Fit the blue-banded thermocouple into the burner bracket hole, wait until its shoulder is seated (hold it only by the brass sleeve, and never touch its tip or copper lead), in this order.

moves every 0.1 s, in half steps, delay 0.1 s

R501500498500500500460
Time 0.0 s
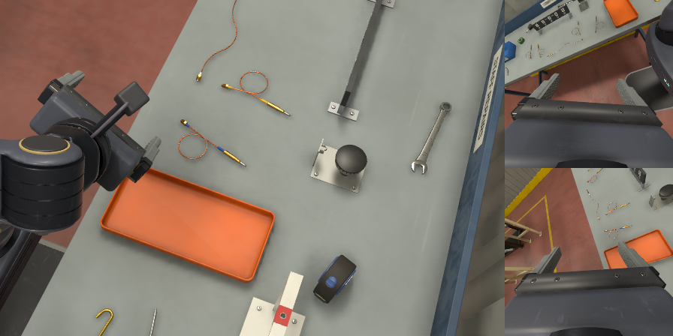C563 R471666351514566574577540450110e385623313 L394677446572566477443536426110e313617396

R503504503500502500460
R509512513500506500460
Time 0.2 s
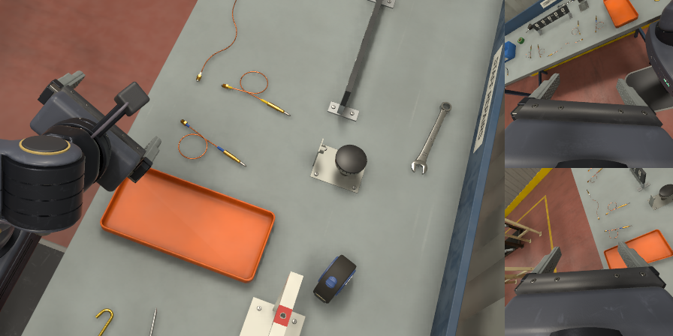C563 R471666351514566574577539450110e385623313 L394677446572566477443536426110e313617396

R520524524502512501500 L499498498
R530536535502516499460
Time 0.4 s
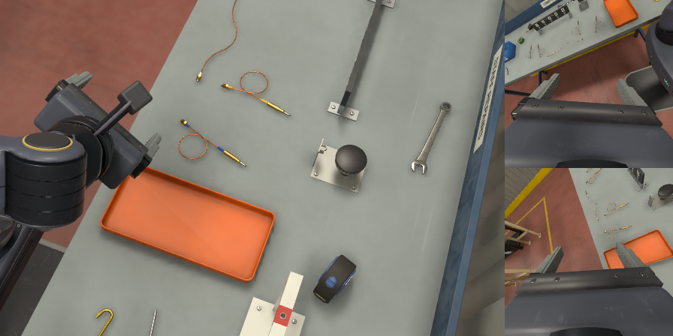C563 R472668353516566573575540448094e385623314 L394677446572566477443536426110e313617396

R540548544502522499463
R550560553504530499500
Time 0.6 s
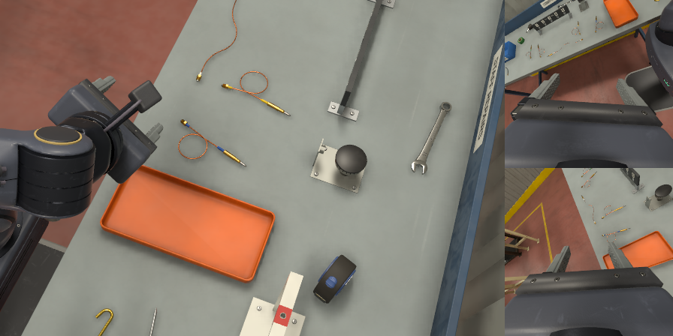C563 R476672357521565573572540443065e386622315 L394677446572566477443536426110e312617396

R555568558504536499500
R557572559502538499500
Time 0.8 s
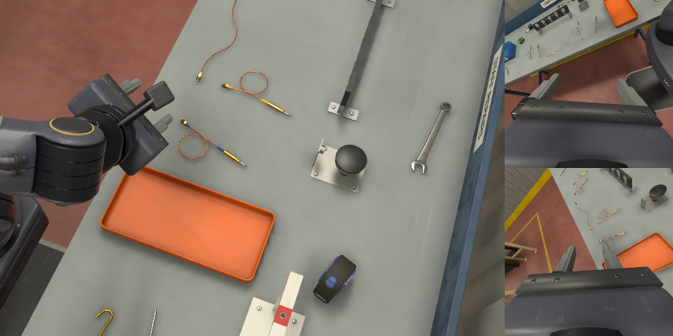C563 R482679364529564571565541436050e389620317 L394677446572566477443536426110e312617396

R553570551501538498500
R546566543501538498500
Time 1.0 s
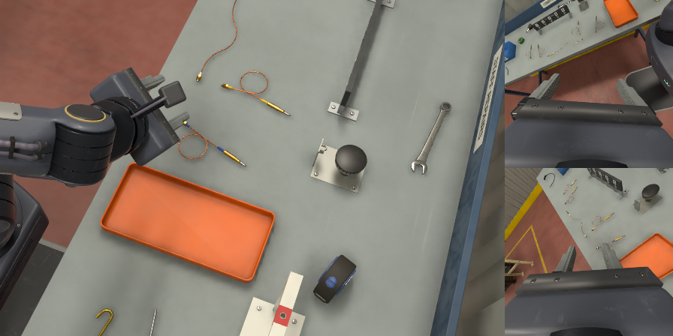C563 R488687370539564566556541428050e393618318 L394677446572566477443536426110e312617396

R542560536499538498500
R537556531496538499500
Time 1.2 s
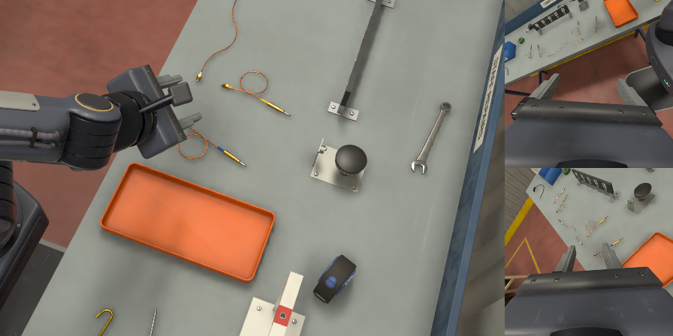C563 R492694375548564560546541421050e399616318 L394677446572566477443536426110e312617396

R533550525496538499500
R528546520494538498500
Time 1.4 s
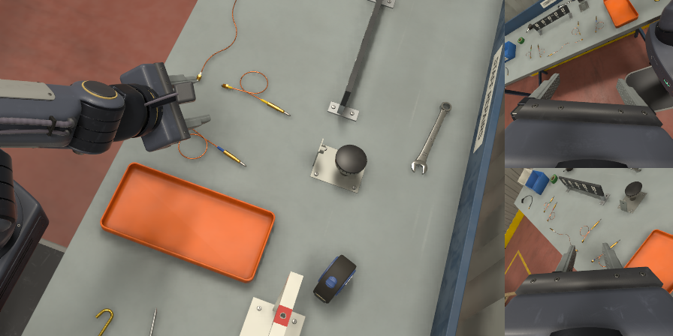C563 R496700378555565552534539415050e407615318 L394677446572566477443536426110e312617396

R527546515492538500500
R525544515492540500500
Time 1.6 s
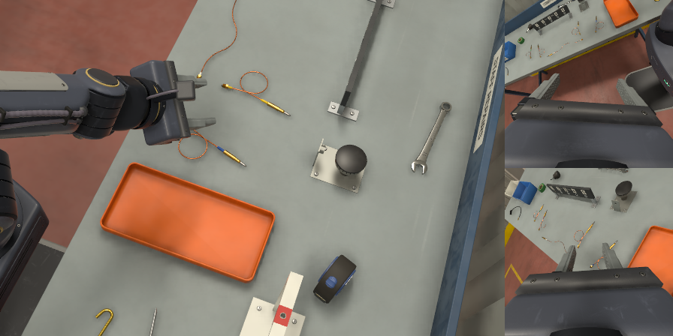C563 R499705380562566542522537410050e416614317 L394677446572566477443536426110e312617396

R524544513491540502500
R522548510489542503500
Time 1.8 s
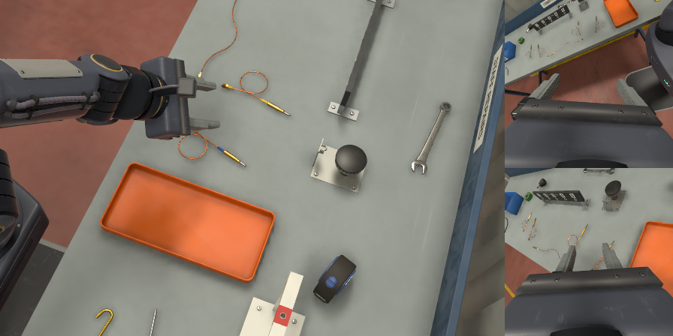C563 R502710382567567531509534406050e428614319 L394677446572566477443536426110e312617396

R521552506484546506500
R518554503481550507500
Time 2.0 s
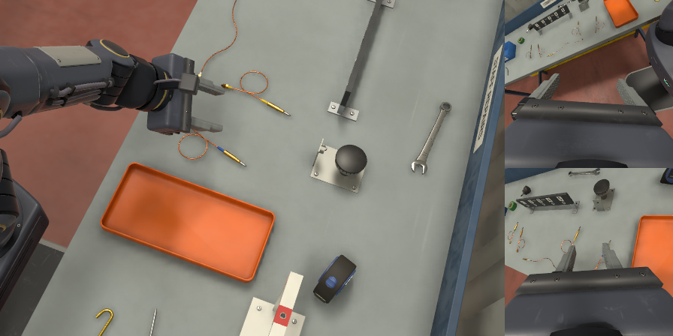C563 R505716383570570517493530405050e441615323 L394677446572566477443536426110e312617396

R515554498479550509500
R510552494475548510500
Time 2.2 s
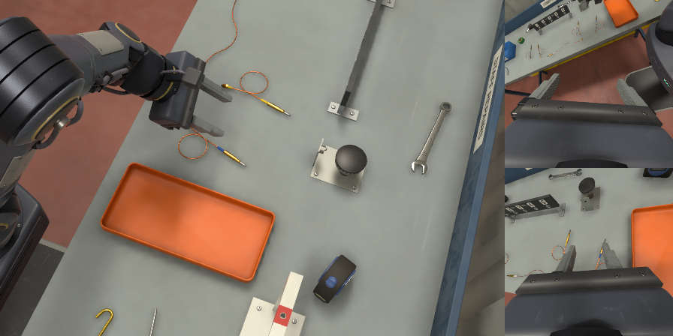C563 R507722383568573498474522406050e455620329 L394677446572566477443536426110e312617396

R505542491475542508500
R503536490478536504500e569556560
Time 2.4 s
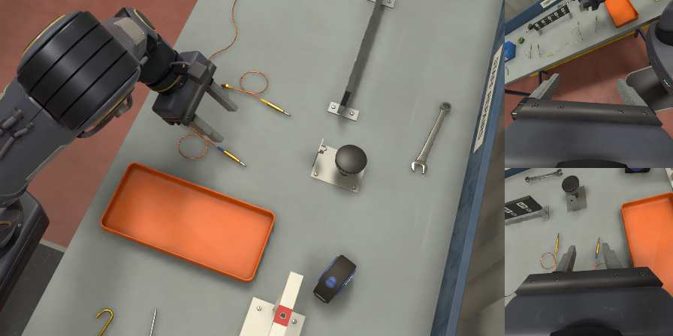C563 R508727383564574481458512410050e467626337 L395677446572566477443536426110e312617396

R501526490481528503500
R500518492485520502500
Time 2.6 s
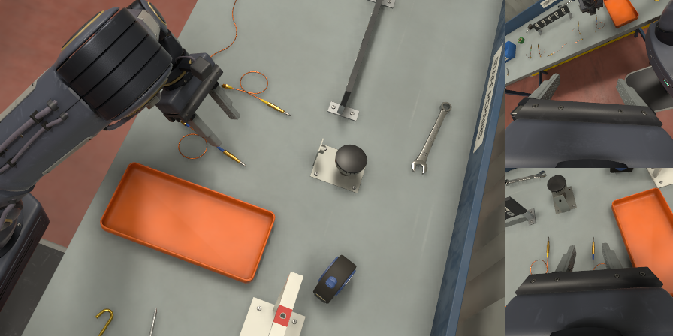C563 R508731382560573467447505415050e474632344 L394677446572566477443536426110e312617396

R500508494492512500500
R499502496
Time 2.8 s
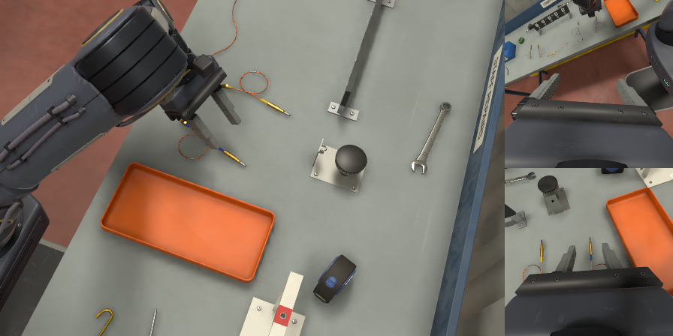C563 R508733381557572460442500419050e478636348 L395677446572566477443536426110e312617396

hold
hold
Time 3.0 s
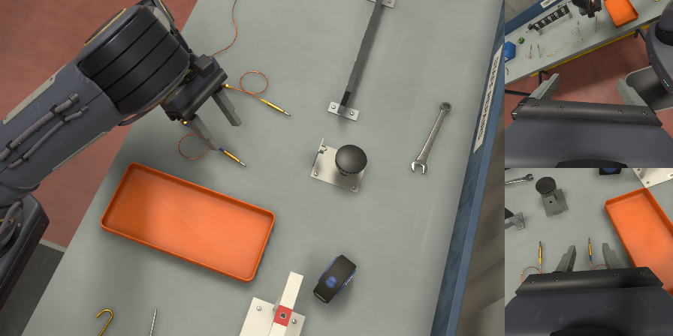C563 R508733381556572459441500419050e479636349 L394677446572566477443536426110e312617396

R498498499
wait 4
R499496498
hold
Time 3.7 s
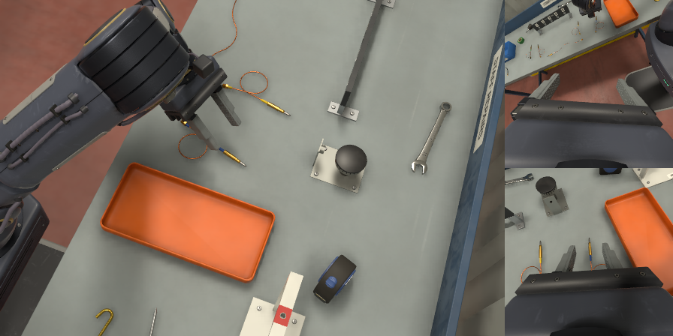C563 R508733381556572459441500419050e479636349 L394677446572566477443536426110e312617396

hold
R499500498500500500476
R499504496
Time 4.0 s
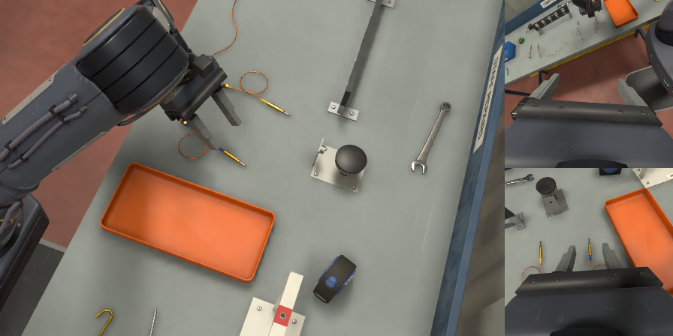C563 R508732381556572459441500419050e478636349 L394677446572566477443536426110e312617396

R502510494
R506522493
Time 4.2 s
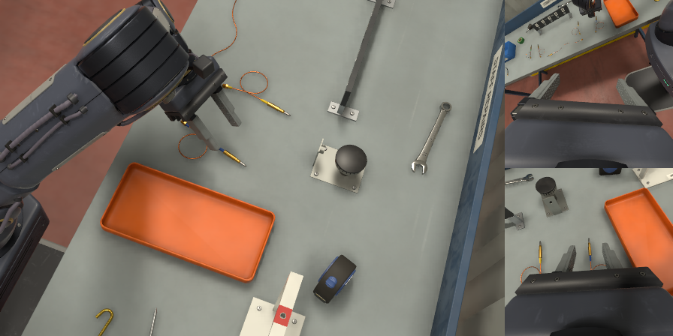C563 R508733381556572459441500419050e478636349 L394677446572566477443536426110e312617396

R508532492
R508538492
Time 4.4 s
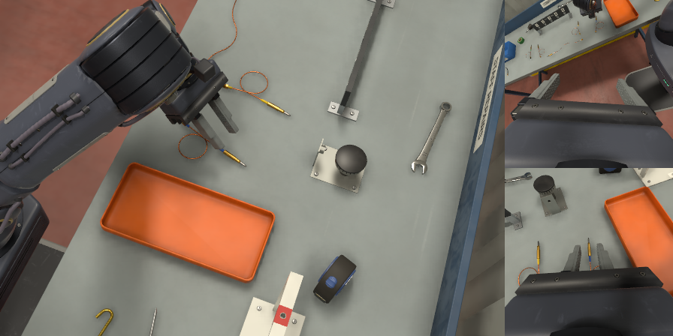C563 R509735380556572459441500419026e479637349 L394677446572566477443536426110e312617396

R506538493
R501532496
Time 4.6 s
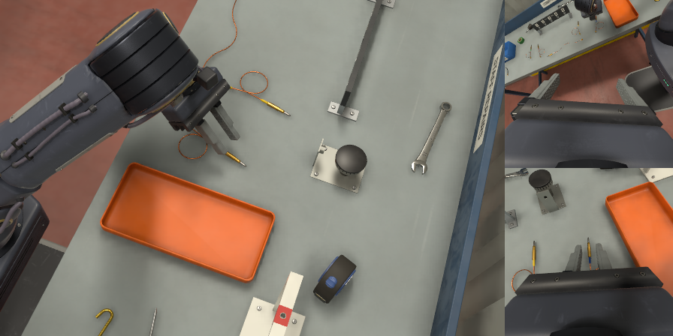C563 R510739379556572459441500419026e481640351 L394677446572566477443536426110e312617396

R501526496
R499516498
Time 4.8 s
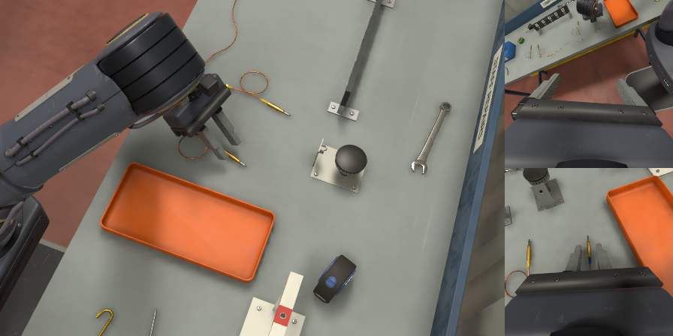C563 R510743379556572459441500419026e483642352 L394677446572566477443536426110e312617396

R498508499
R498504499
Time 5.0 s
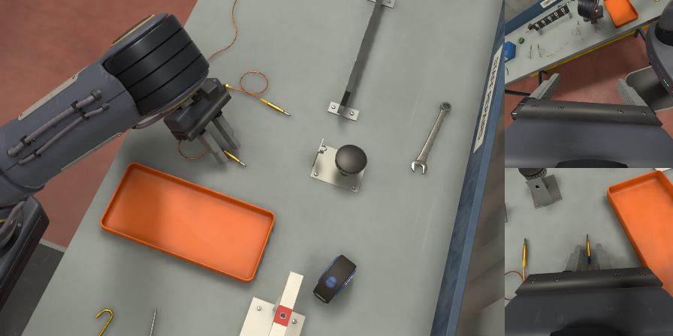C563 R510745379556572459441500419026e484644353 L395677446572566477443536426110e312617396

hold
R499498498499500502500
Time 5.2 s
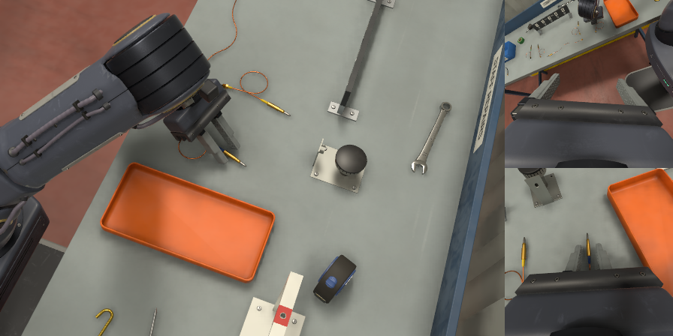C563 R510746379557572459441500419026e484644353 L394677446572566477443536426110e312617396

hold
hold
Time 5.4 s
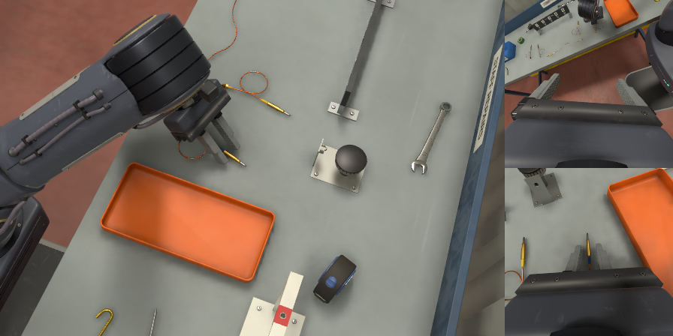C563 R510746379556572459441500419026e484644353 L394677446572566477443536426110e312617396

hold
R500500500500500500488
R500502500501500498474
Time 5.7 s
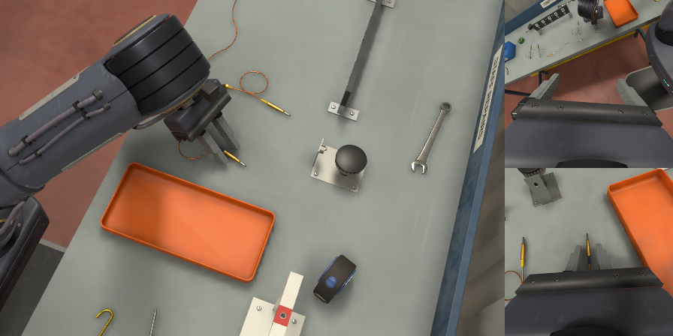C563 R510746379556572459441499419026e484644353 L394677446572566477443536426110e312617396

hold
hold
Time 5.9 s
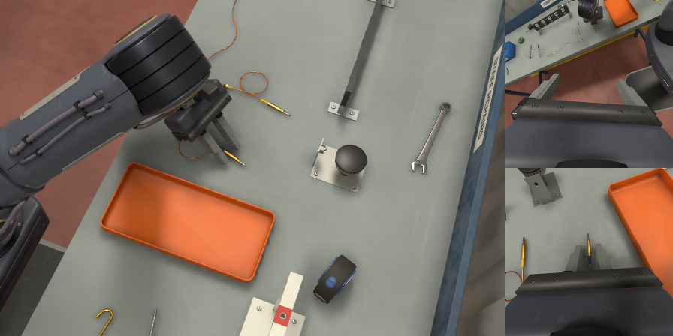C563 R511746379556572459441500419026e484644353 L394677446572566477443536426110e312617396

hold
hold
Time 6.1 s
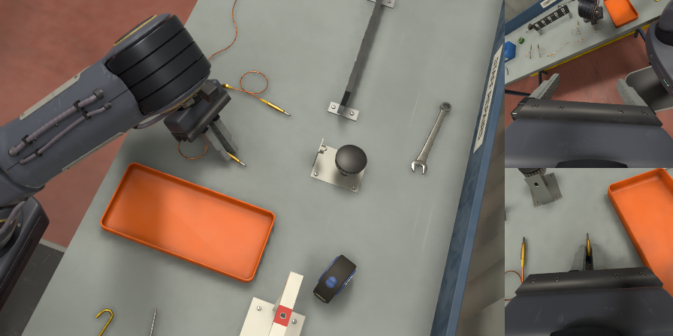C563 R510746379557571459441500419007e484644353 L394677446572566477443536426110e312617396

hold
hold
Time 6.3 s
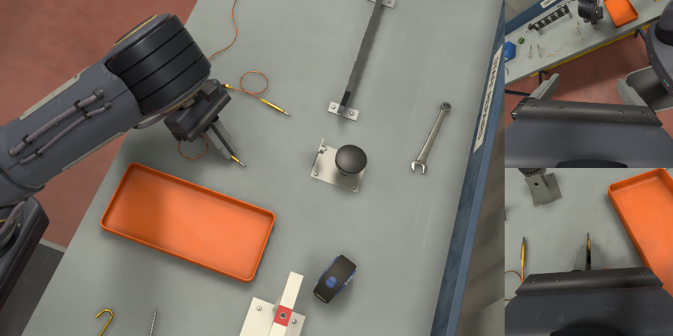C563 R510746379556571459441500419006e484644353 L394677446572566477443536426110e312617396

hold
R498492499
R500484500
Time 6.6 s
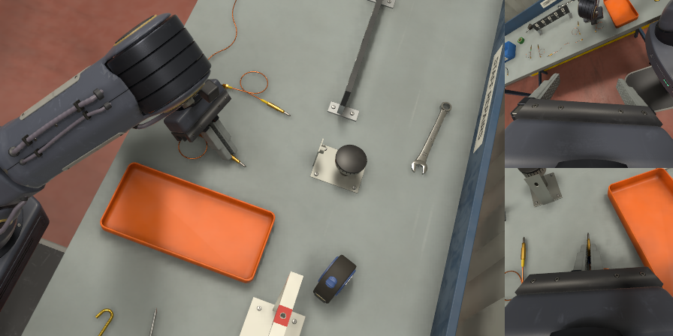C563 R510746379556571459441500419006e484644353 L394677446572566477443536426110e312617396

R506472502500498500500
R514464504500496500500e489482478
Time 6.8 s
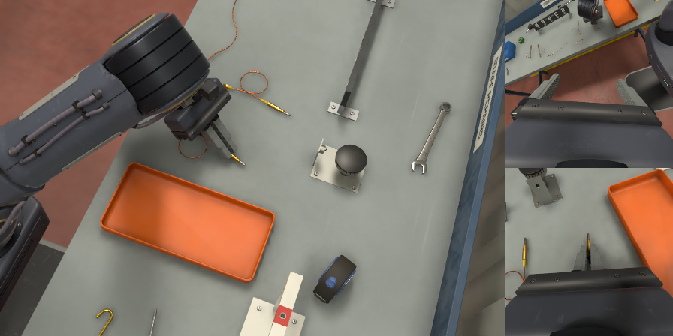C563 R510745379556572459441500419006e484643353 L395677446572566477443536426110e312617396

R531462506500490500500e490482475
R549462511500482500500e489482472
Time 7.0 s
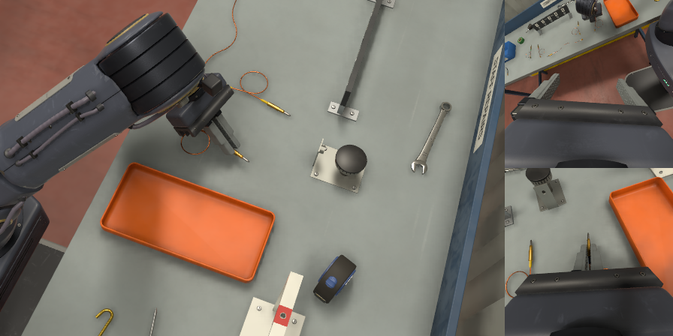C563 R512741380557572460442500418006e483641351 L394677446572566477443536426110e312617396

R562470515500478500500
R571480513501478498500
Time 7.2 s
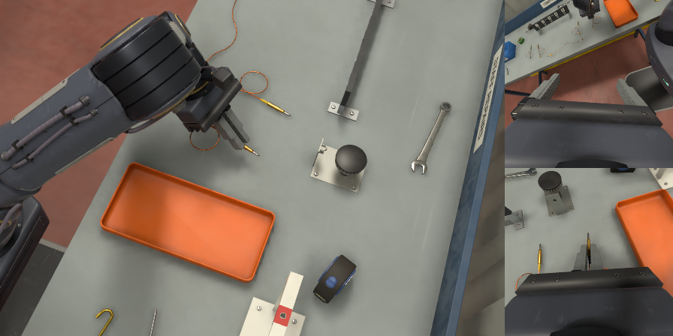C563 R517738381559572463447500415006e481639348 L394677446572566477443536426110e312617396

R568492508501480498500
R561498504500480500500
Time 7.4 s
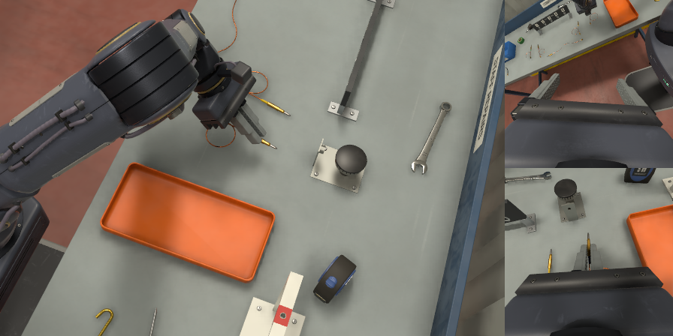C563 R525736383562572468454499411006e481639346 L394677446572566477443536426110e312617396

R548500500500484500500
R538502498502488499500
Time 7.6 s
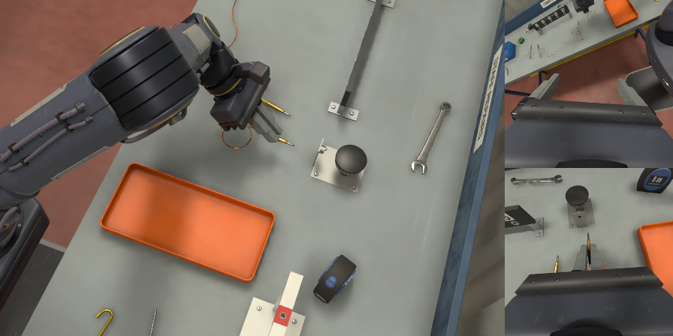C563 R531736383564572472461499408006e482639344 L395677446572566477443536426110e312617396

R524502496
R514500495500498500500
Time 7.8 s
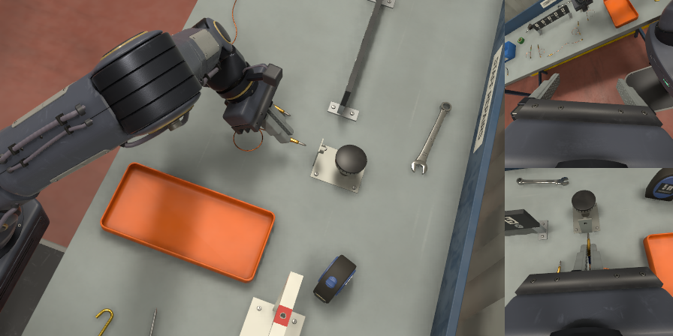C563 R536736383565572475465500406006e482639343 L395677446572566477443536426110e312617396

hold
R501498498
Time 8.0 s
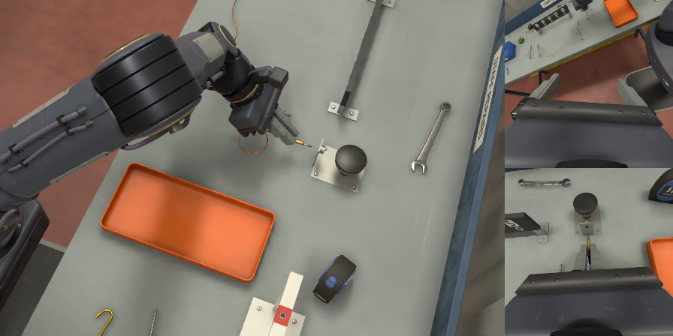C563 R538736383565572476466500406006e482640343 L395677446572566477443536426110e312617396

R499498498
hold
hold
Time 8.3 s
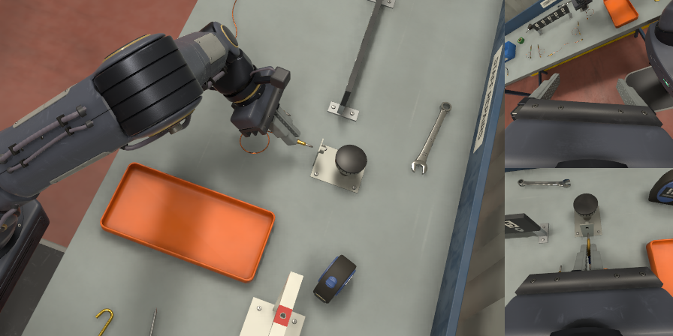C563 R538736383565572476466500406006e482640343 L395677446572566477443536426110e312617396

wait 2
R501498498
R502498499
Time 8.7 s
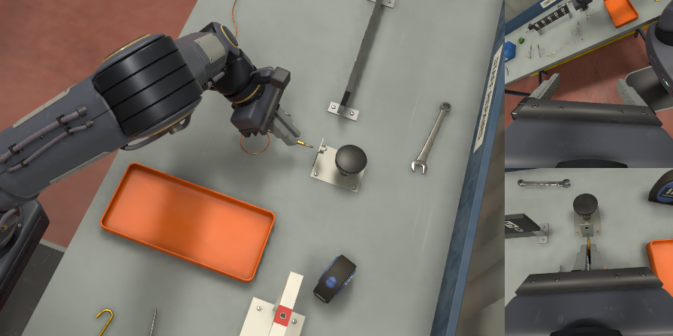C563 R538736383565572476466500406006e482640343 L395677446572566477443536426110e312617396

R505498497
R507498498
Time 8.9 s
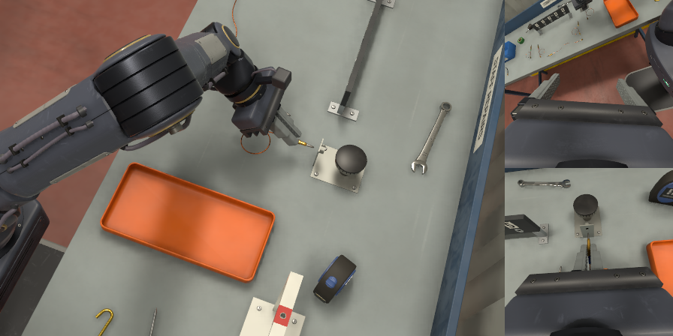C563 R539736383565572476466500406006e483640343 L395677446572566477443536426110e312617396

R507498496
R508498494
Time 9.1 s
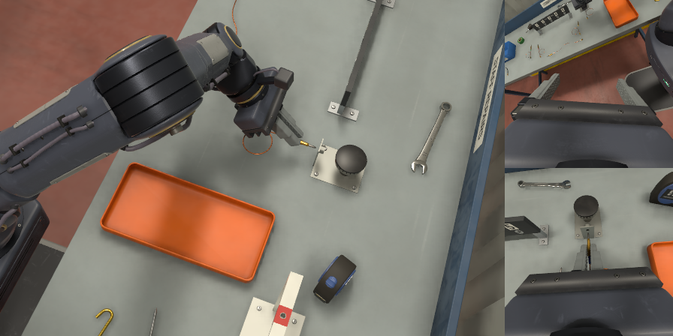C563 R540736382565572476466500406006e483640343 L395677446572566477443536426110e312617396

R508498494
R507496496
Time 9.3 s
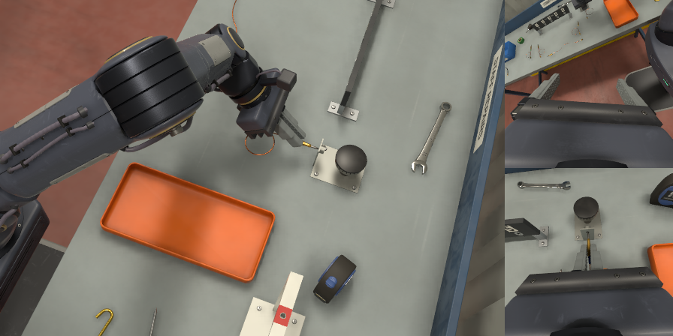C563 R541736382565572476466500406006e483640343 L395677446572566477443536426110e312617396

R507498496
R507498496
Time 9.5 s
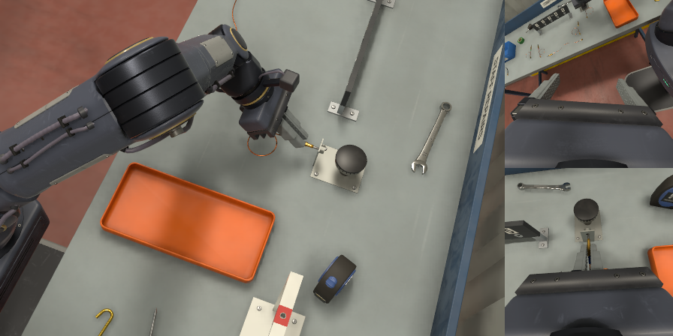C563 R542736382565572476466500406006e483640342 L395677446572566477443536426110e312617396

R507498496
R507498496
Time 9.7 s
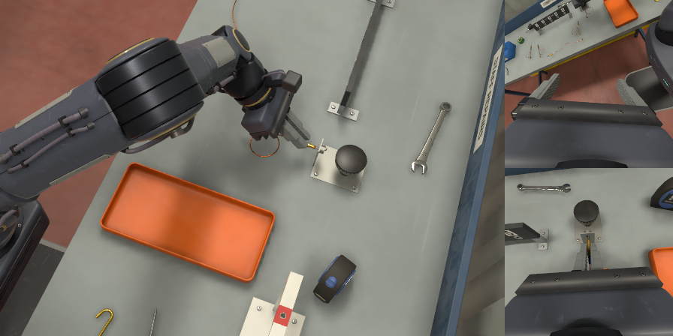C563 R543736381565572476466500406006e483640342 L395677446572566477443536426110e312617396

R507498496
R507498496
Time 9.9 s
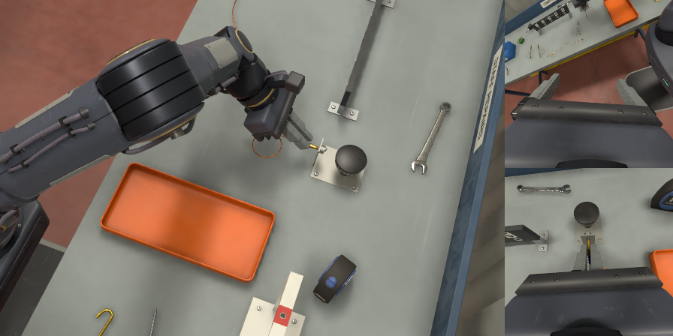C563 R544736381565572476466500406006e483640342 L395677446572566477443536426110e312617396

R508498494
R510498492
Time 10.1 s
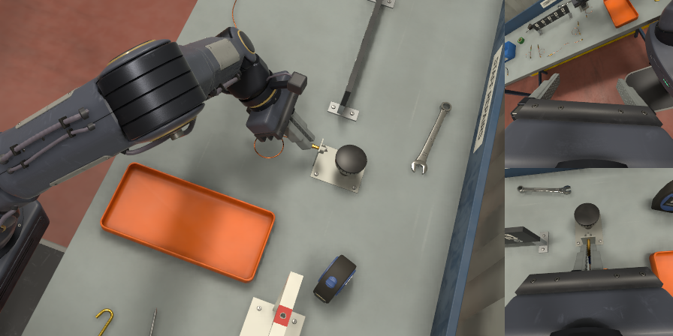C563 R545736381565572476466500406006e483641342 L394677446572566477443536426110e312617396

R510498492
R510498492
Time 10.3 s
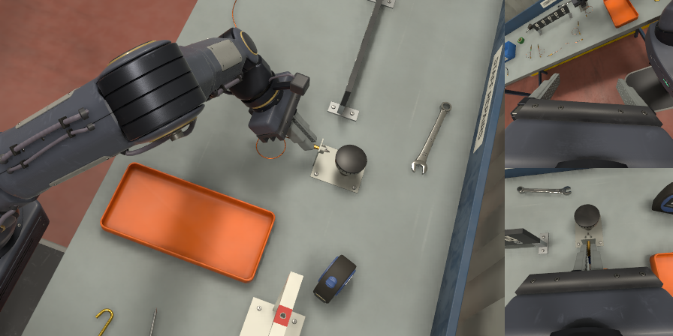C563 R545736380565572476466500406006e483641342 L394677446572566477443536426110e312617396

R512498493
R512498493
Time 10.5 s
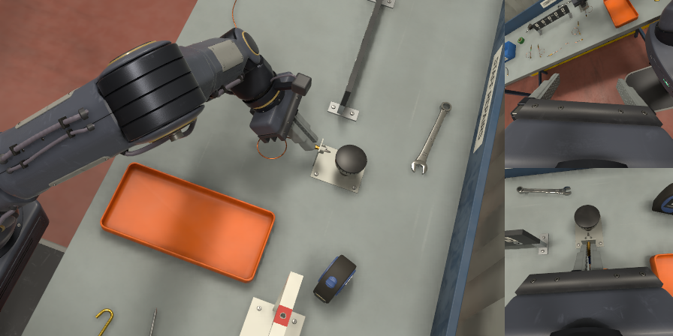C563 R546736380565572476466500406006e484641342 L394677446572566477443536426110e312617396

R512498493
R510498492
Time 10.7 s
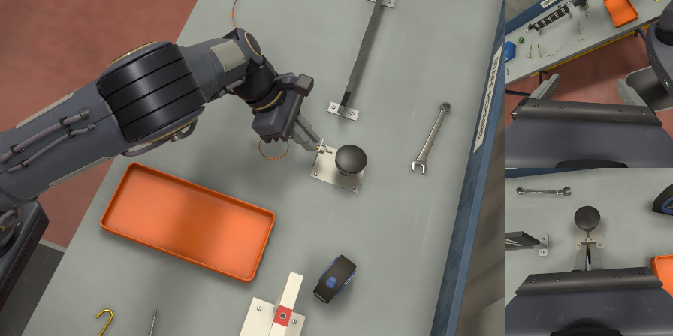C563 R547736380565572476466500406006e484641341 L394677446572566477443536426110e312617396

R510498492
hold
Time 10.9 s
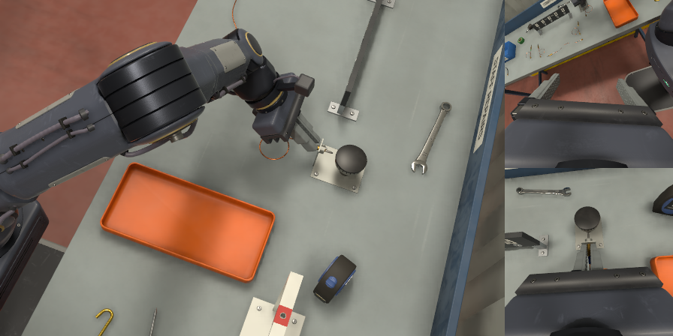C563 R547736380565573476466500406006e484641341 L394677446572566477443536426110e312617396

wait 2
R506498493
R503498497
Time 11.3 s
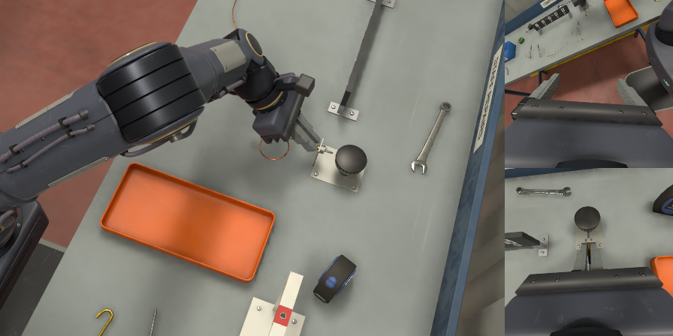C563 R547736380565573476466500406006e484641341 L394677446572566477443536426110e312617396

R499498498
R494498498
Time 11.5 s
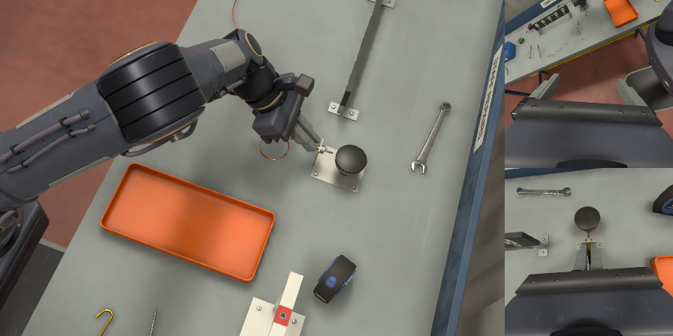C563 R547736380565572476466500406006e484641341 L395677446572566477443536426110e312617396

hold
hold
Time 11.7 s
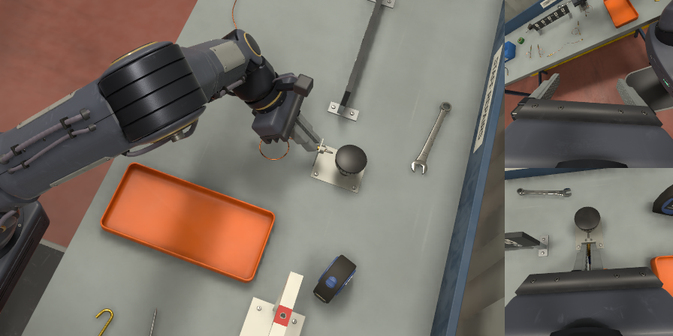C563 R547736380566572476466500406006e484641342 L395677446572566477443536426110e312617396

hold
R494498498500502500518 L498498499
hold
R494498498500500500500
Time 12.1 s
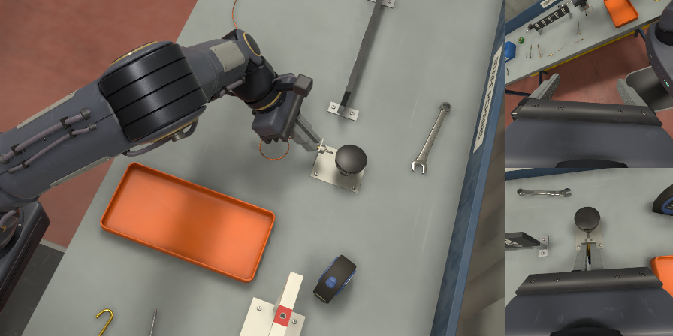C563 R547736380566572476465500406006e484641342 L395677446572566477443536426110e312617396

hold
hold
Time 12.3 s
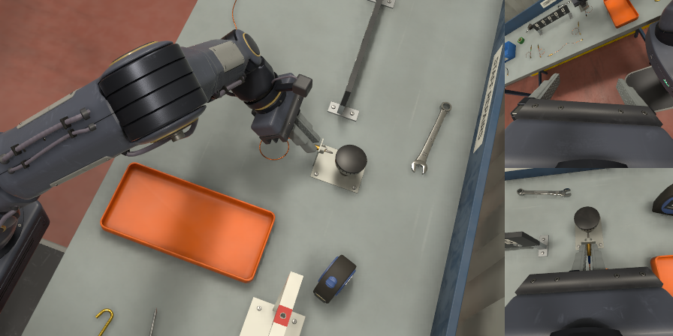C563 R546736380566572476466500406017e484641342 L395677446572566477443536426110e312617396

L496500499
R498494499
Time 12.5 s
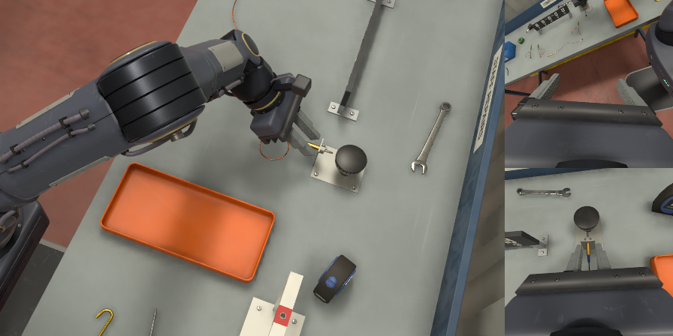C563 R546736380566572476466500406024e483641342 L395677446572566477443536426110e312617396

R496488499
R494478500
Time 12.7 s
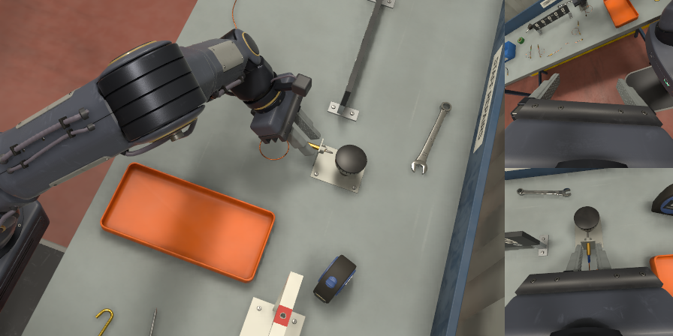C563 R546736380566572476466500406024e483641342 L395677446572566477443536426110e312617396

R491468502
R484456504500500500516e485482488
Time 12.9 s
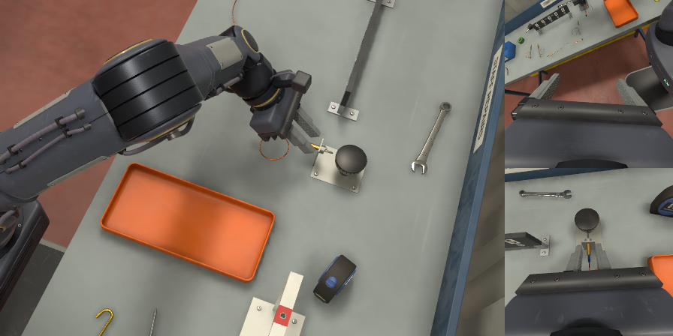C563 R546733380566572476466500406024e482639341 L395677446572566477443536426110e312617396

R475448508
R468444510
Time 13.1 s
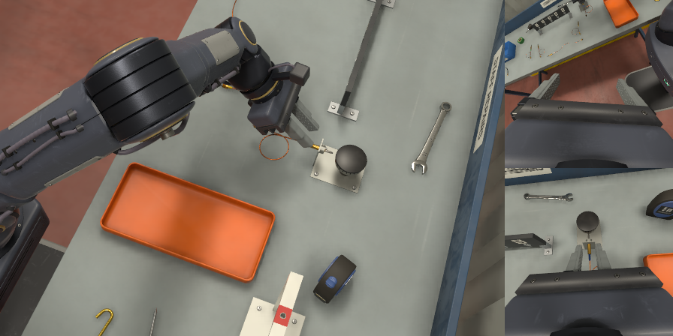C563 R544728381566572476466500406024e481637340 L395677446572566477443536426110e312617396

R461444512
R461452512
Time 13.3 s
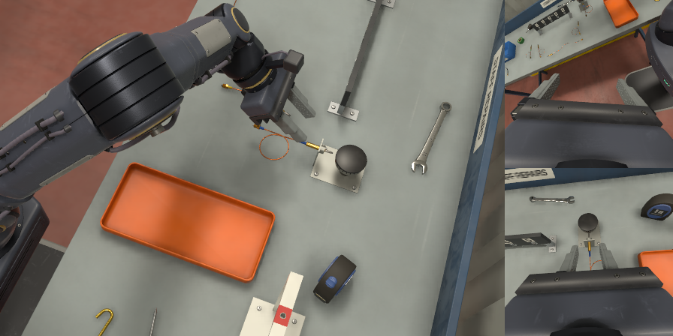C563 R540723382566572476466500406040e478634339 L395677446572566477443536426110e312617396

R466462510
R475474508
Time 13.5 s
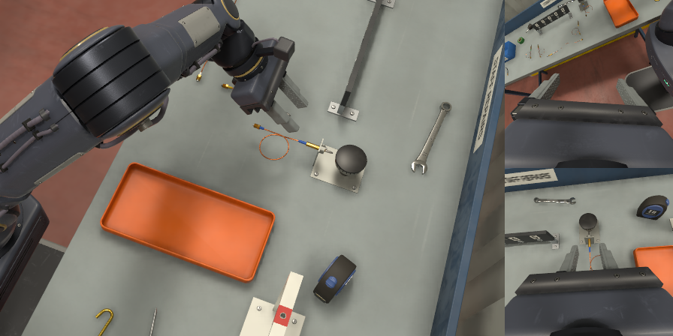C563 R536718384566572476466500406040e474631338 L394677446572566477443536426110e312617396

R482482506
R489490503
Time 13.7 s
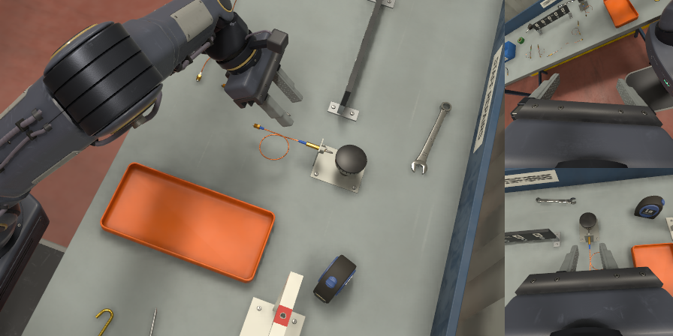C563 R534715384566572476466500406040e472630338 L394677446572566477443536426110e312617396

hold
L499498498
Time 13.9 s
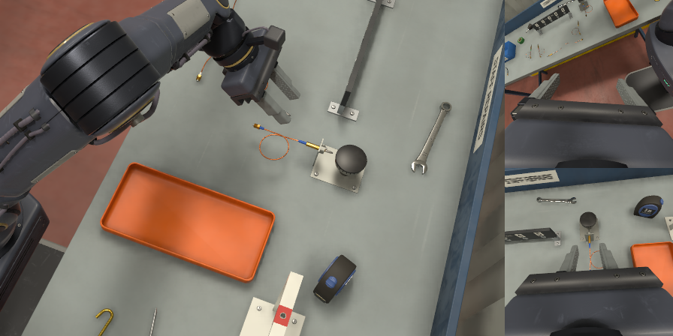C563 R533715385566572476466500406040e472629338 L395677446572566477443536426110e312617396

R499498498
hold
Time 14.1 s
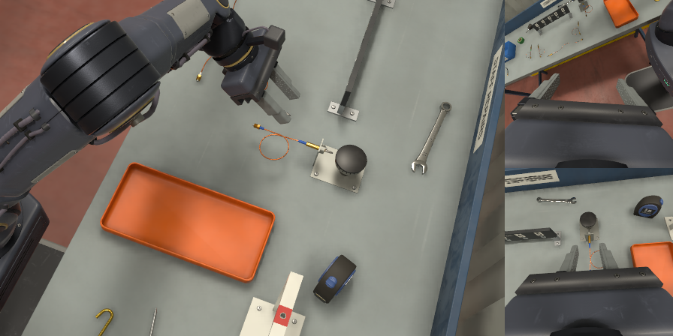C563 R533715385566572476466500406040e472629338 L395677446572566477443536426110e312617396

hold
hold
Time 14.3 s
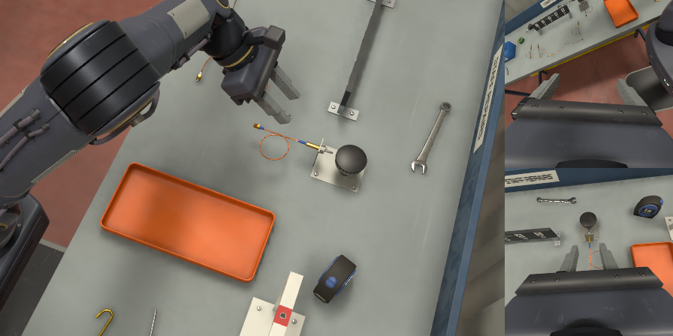C563 R533715385565572476466500406040e472629338 L395677446572566477443536426110e312617396

hold
hold
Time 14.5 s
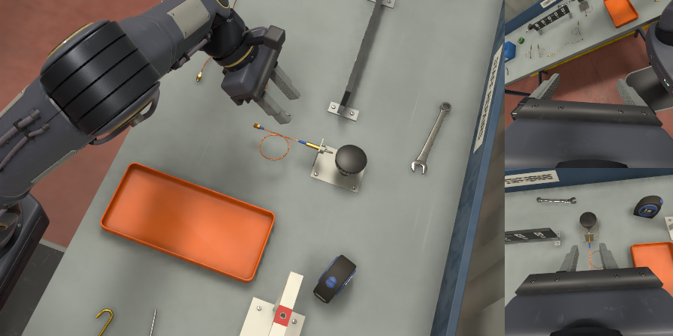C563 R533715385565572476466500406040e472629338 L395677446572566477443536426110e312617396

hold
hold
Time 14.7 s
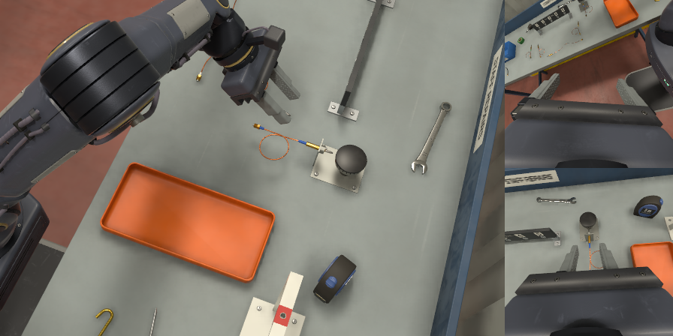C563 R533715385565572476466500406040e472629338 L395677446572566477443536426110e312617396

hold
hold
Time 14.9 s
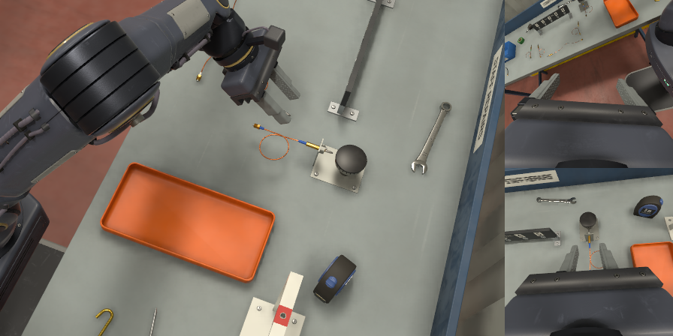C563 R533715385565572476466500406040e472629338 L395677446572566477443536426110e312617396

hold
hold
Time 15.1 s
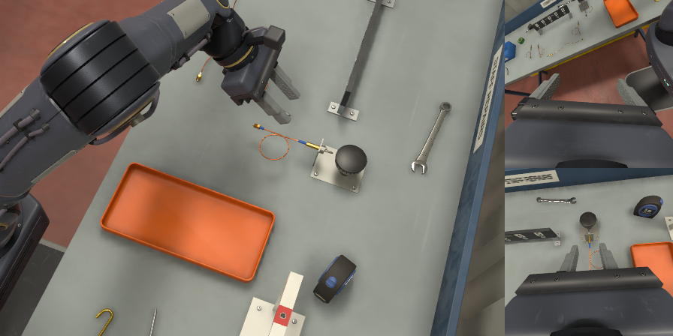C563 R533715385565572476466500406040e472629338 L395677446572566477443536426110e312617396

hold
hold
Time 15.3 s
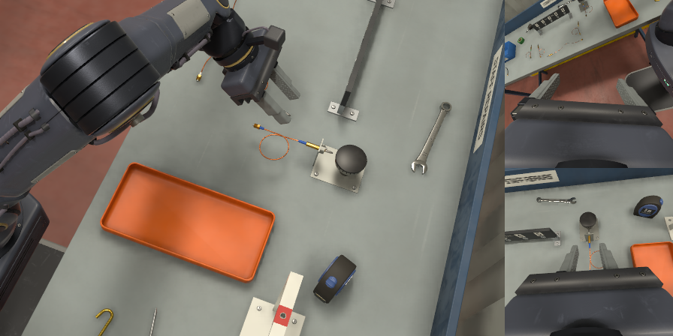C563 R533715385565572476466500406040e472629338 L395677446572566477443536426110e312617396

hold
hold
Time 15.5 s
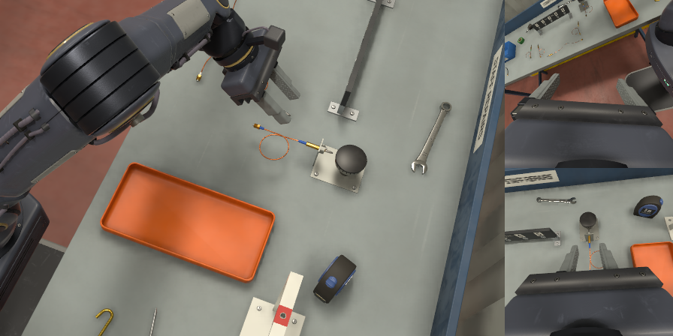C563 R533715385565572476466500406040e472629338 L395677446572566477443536426110e312617396

done
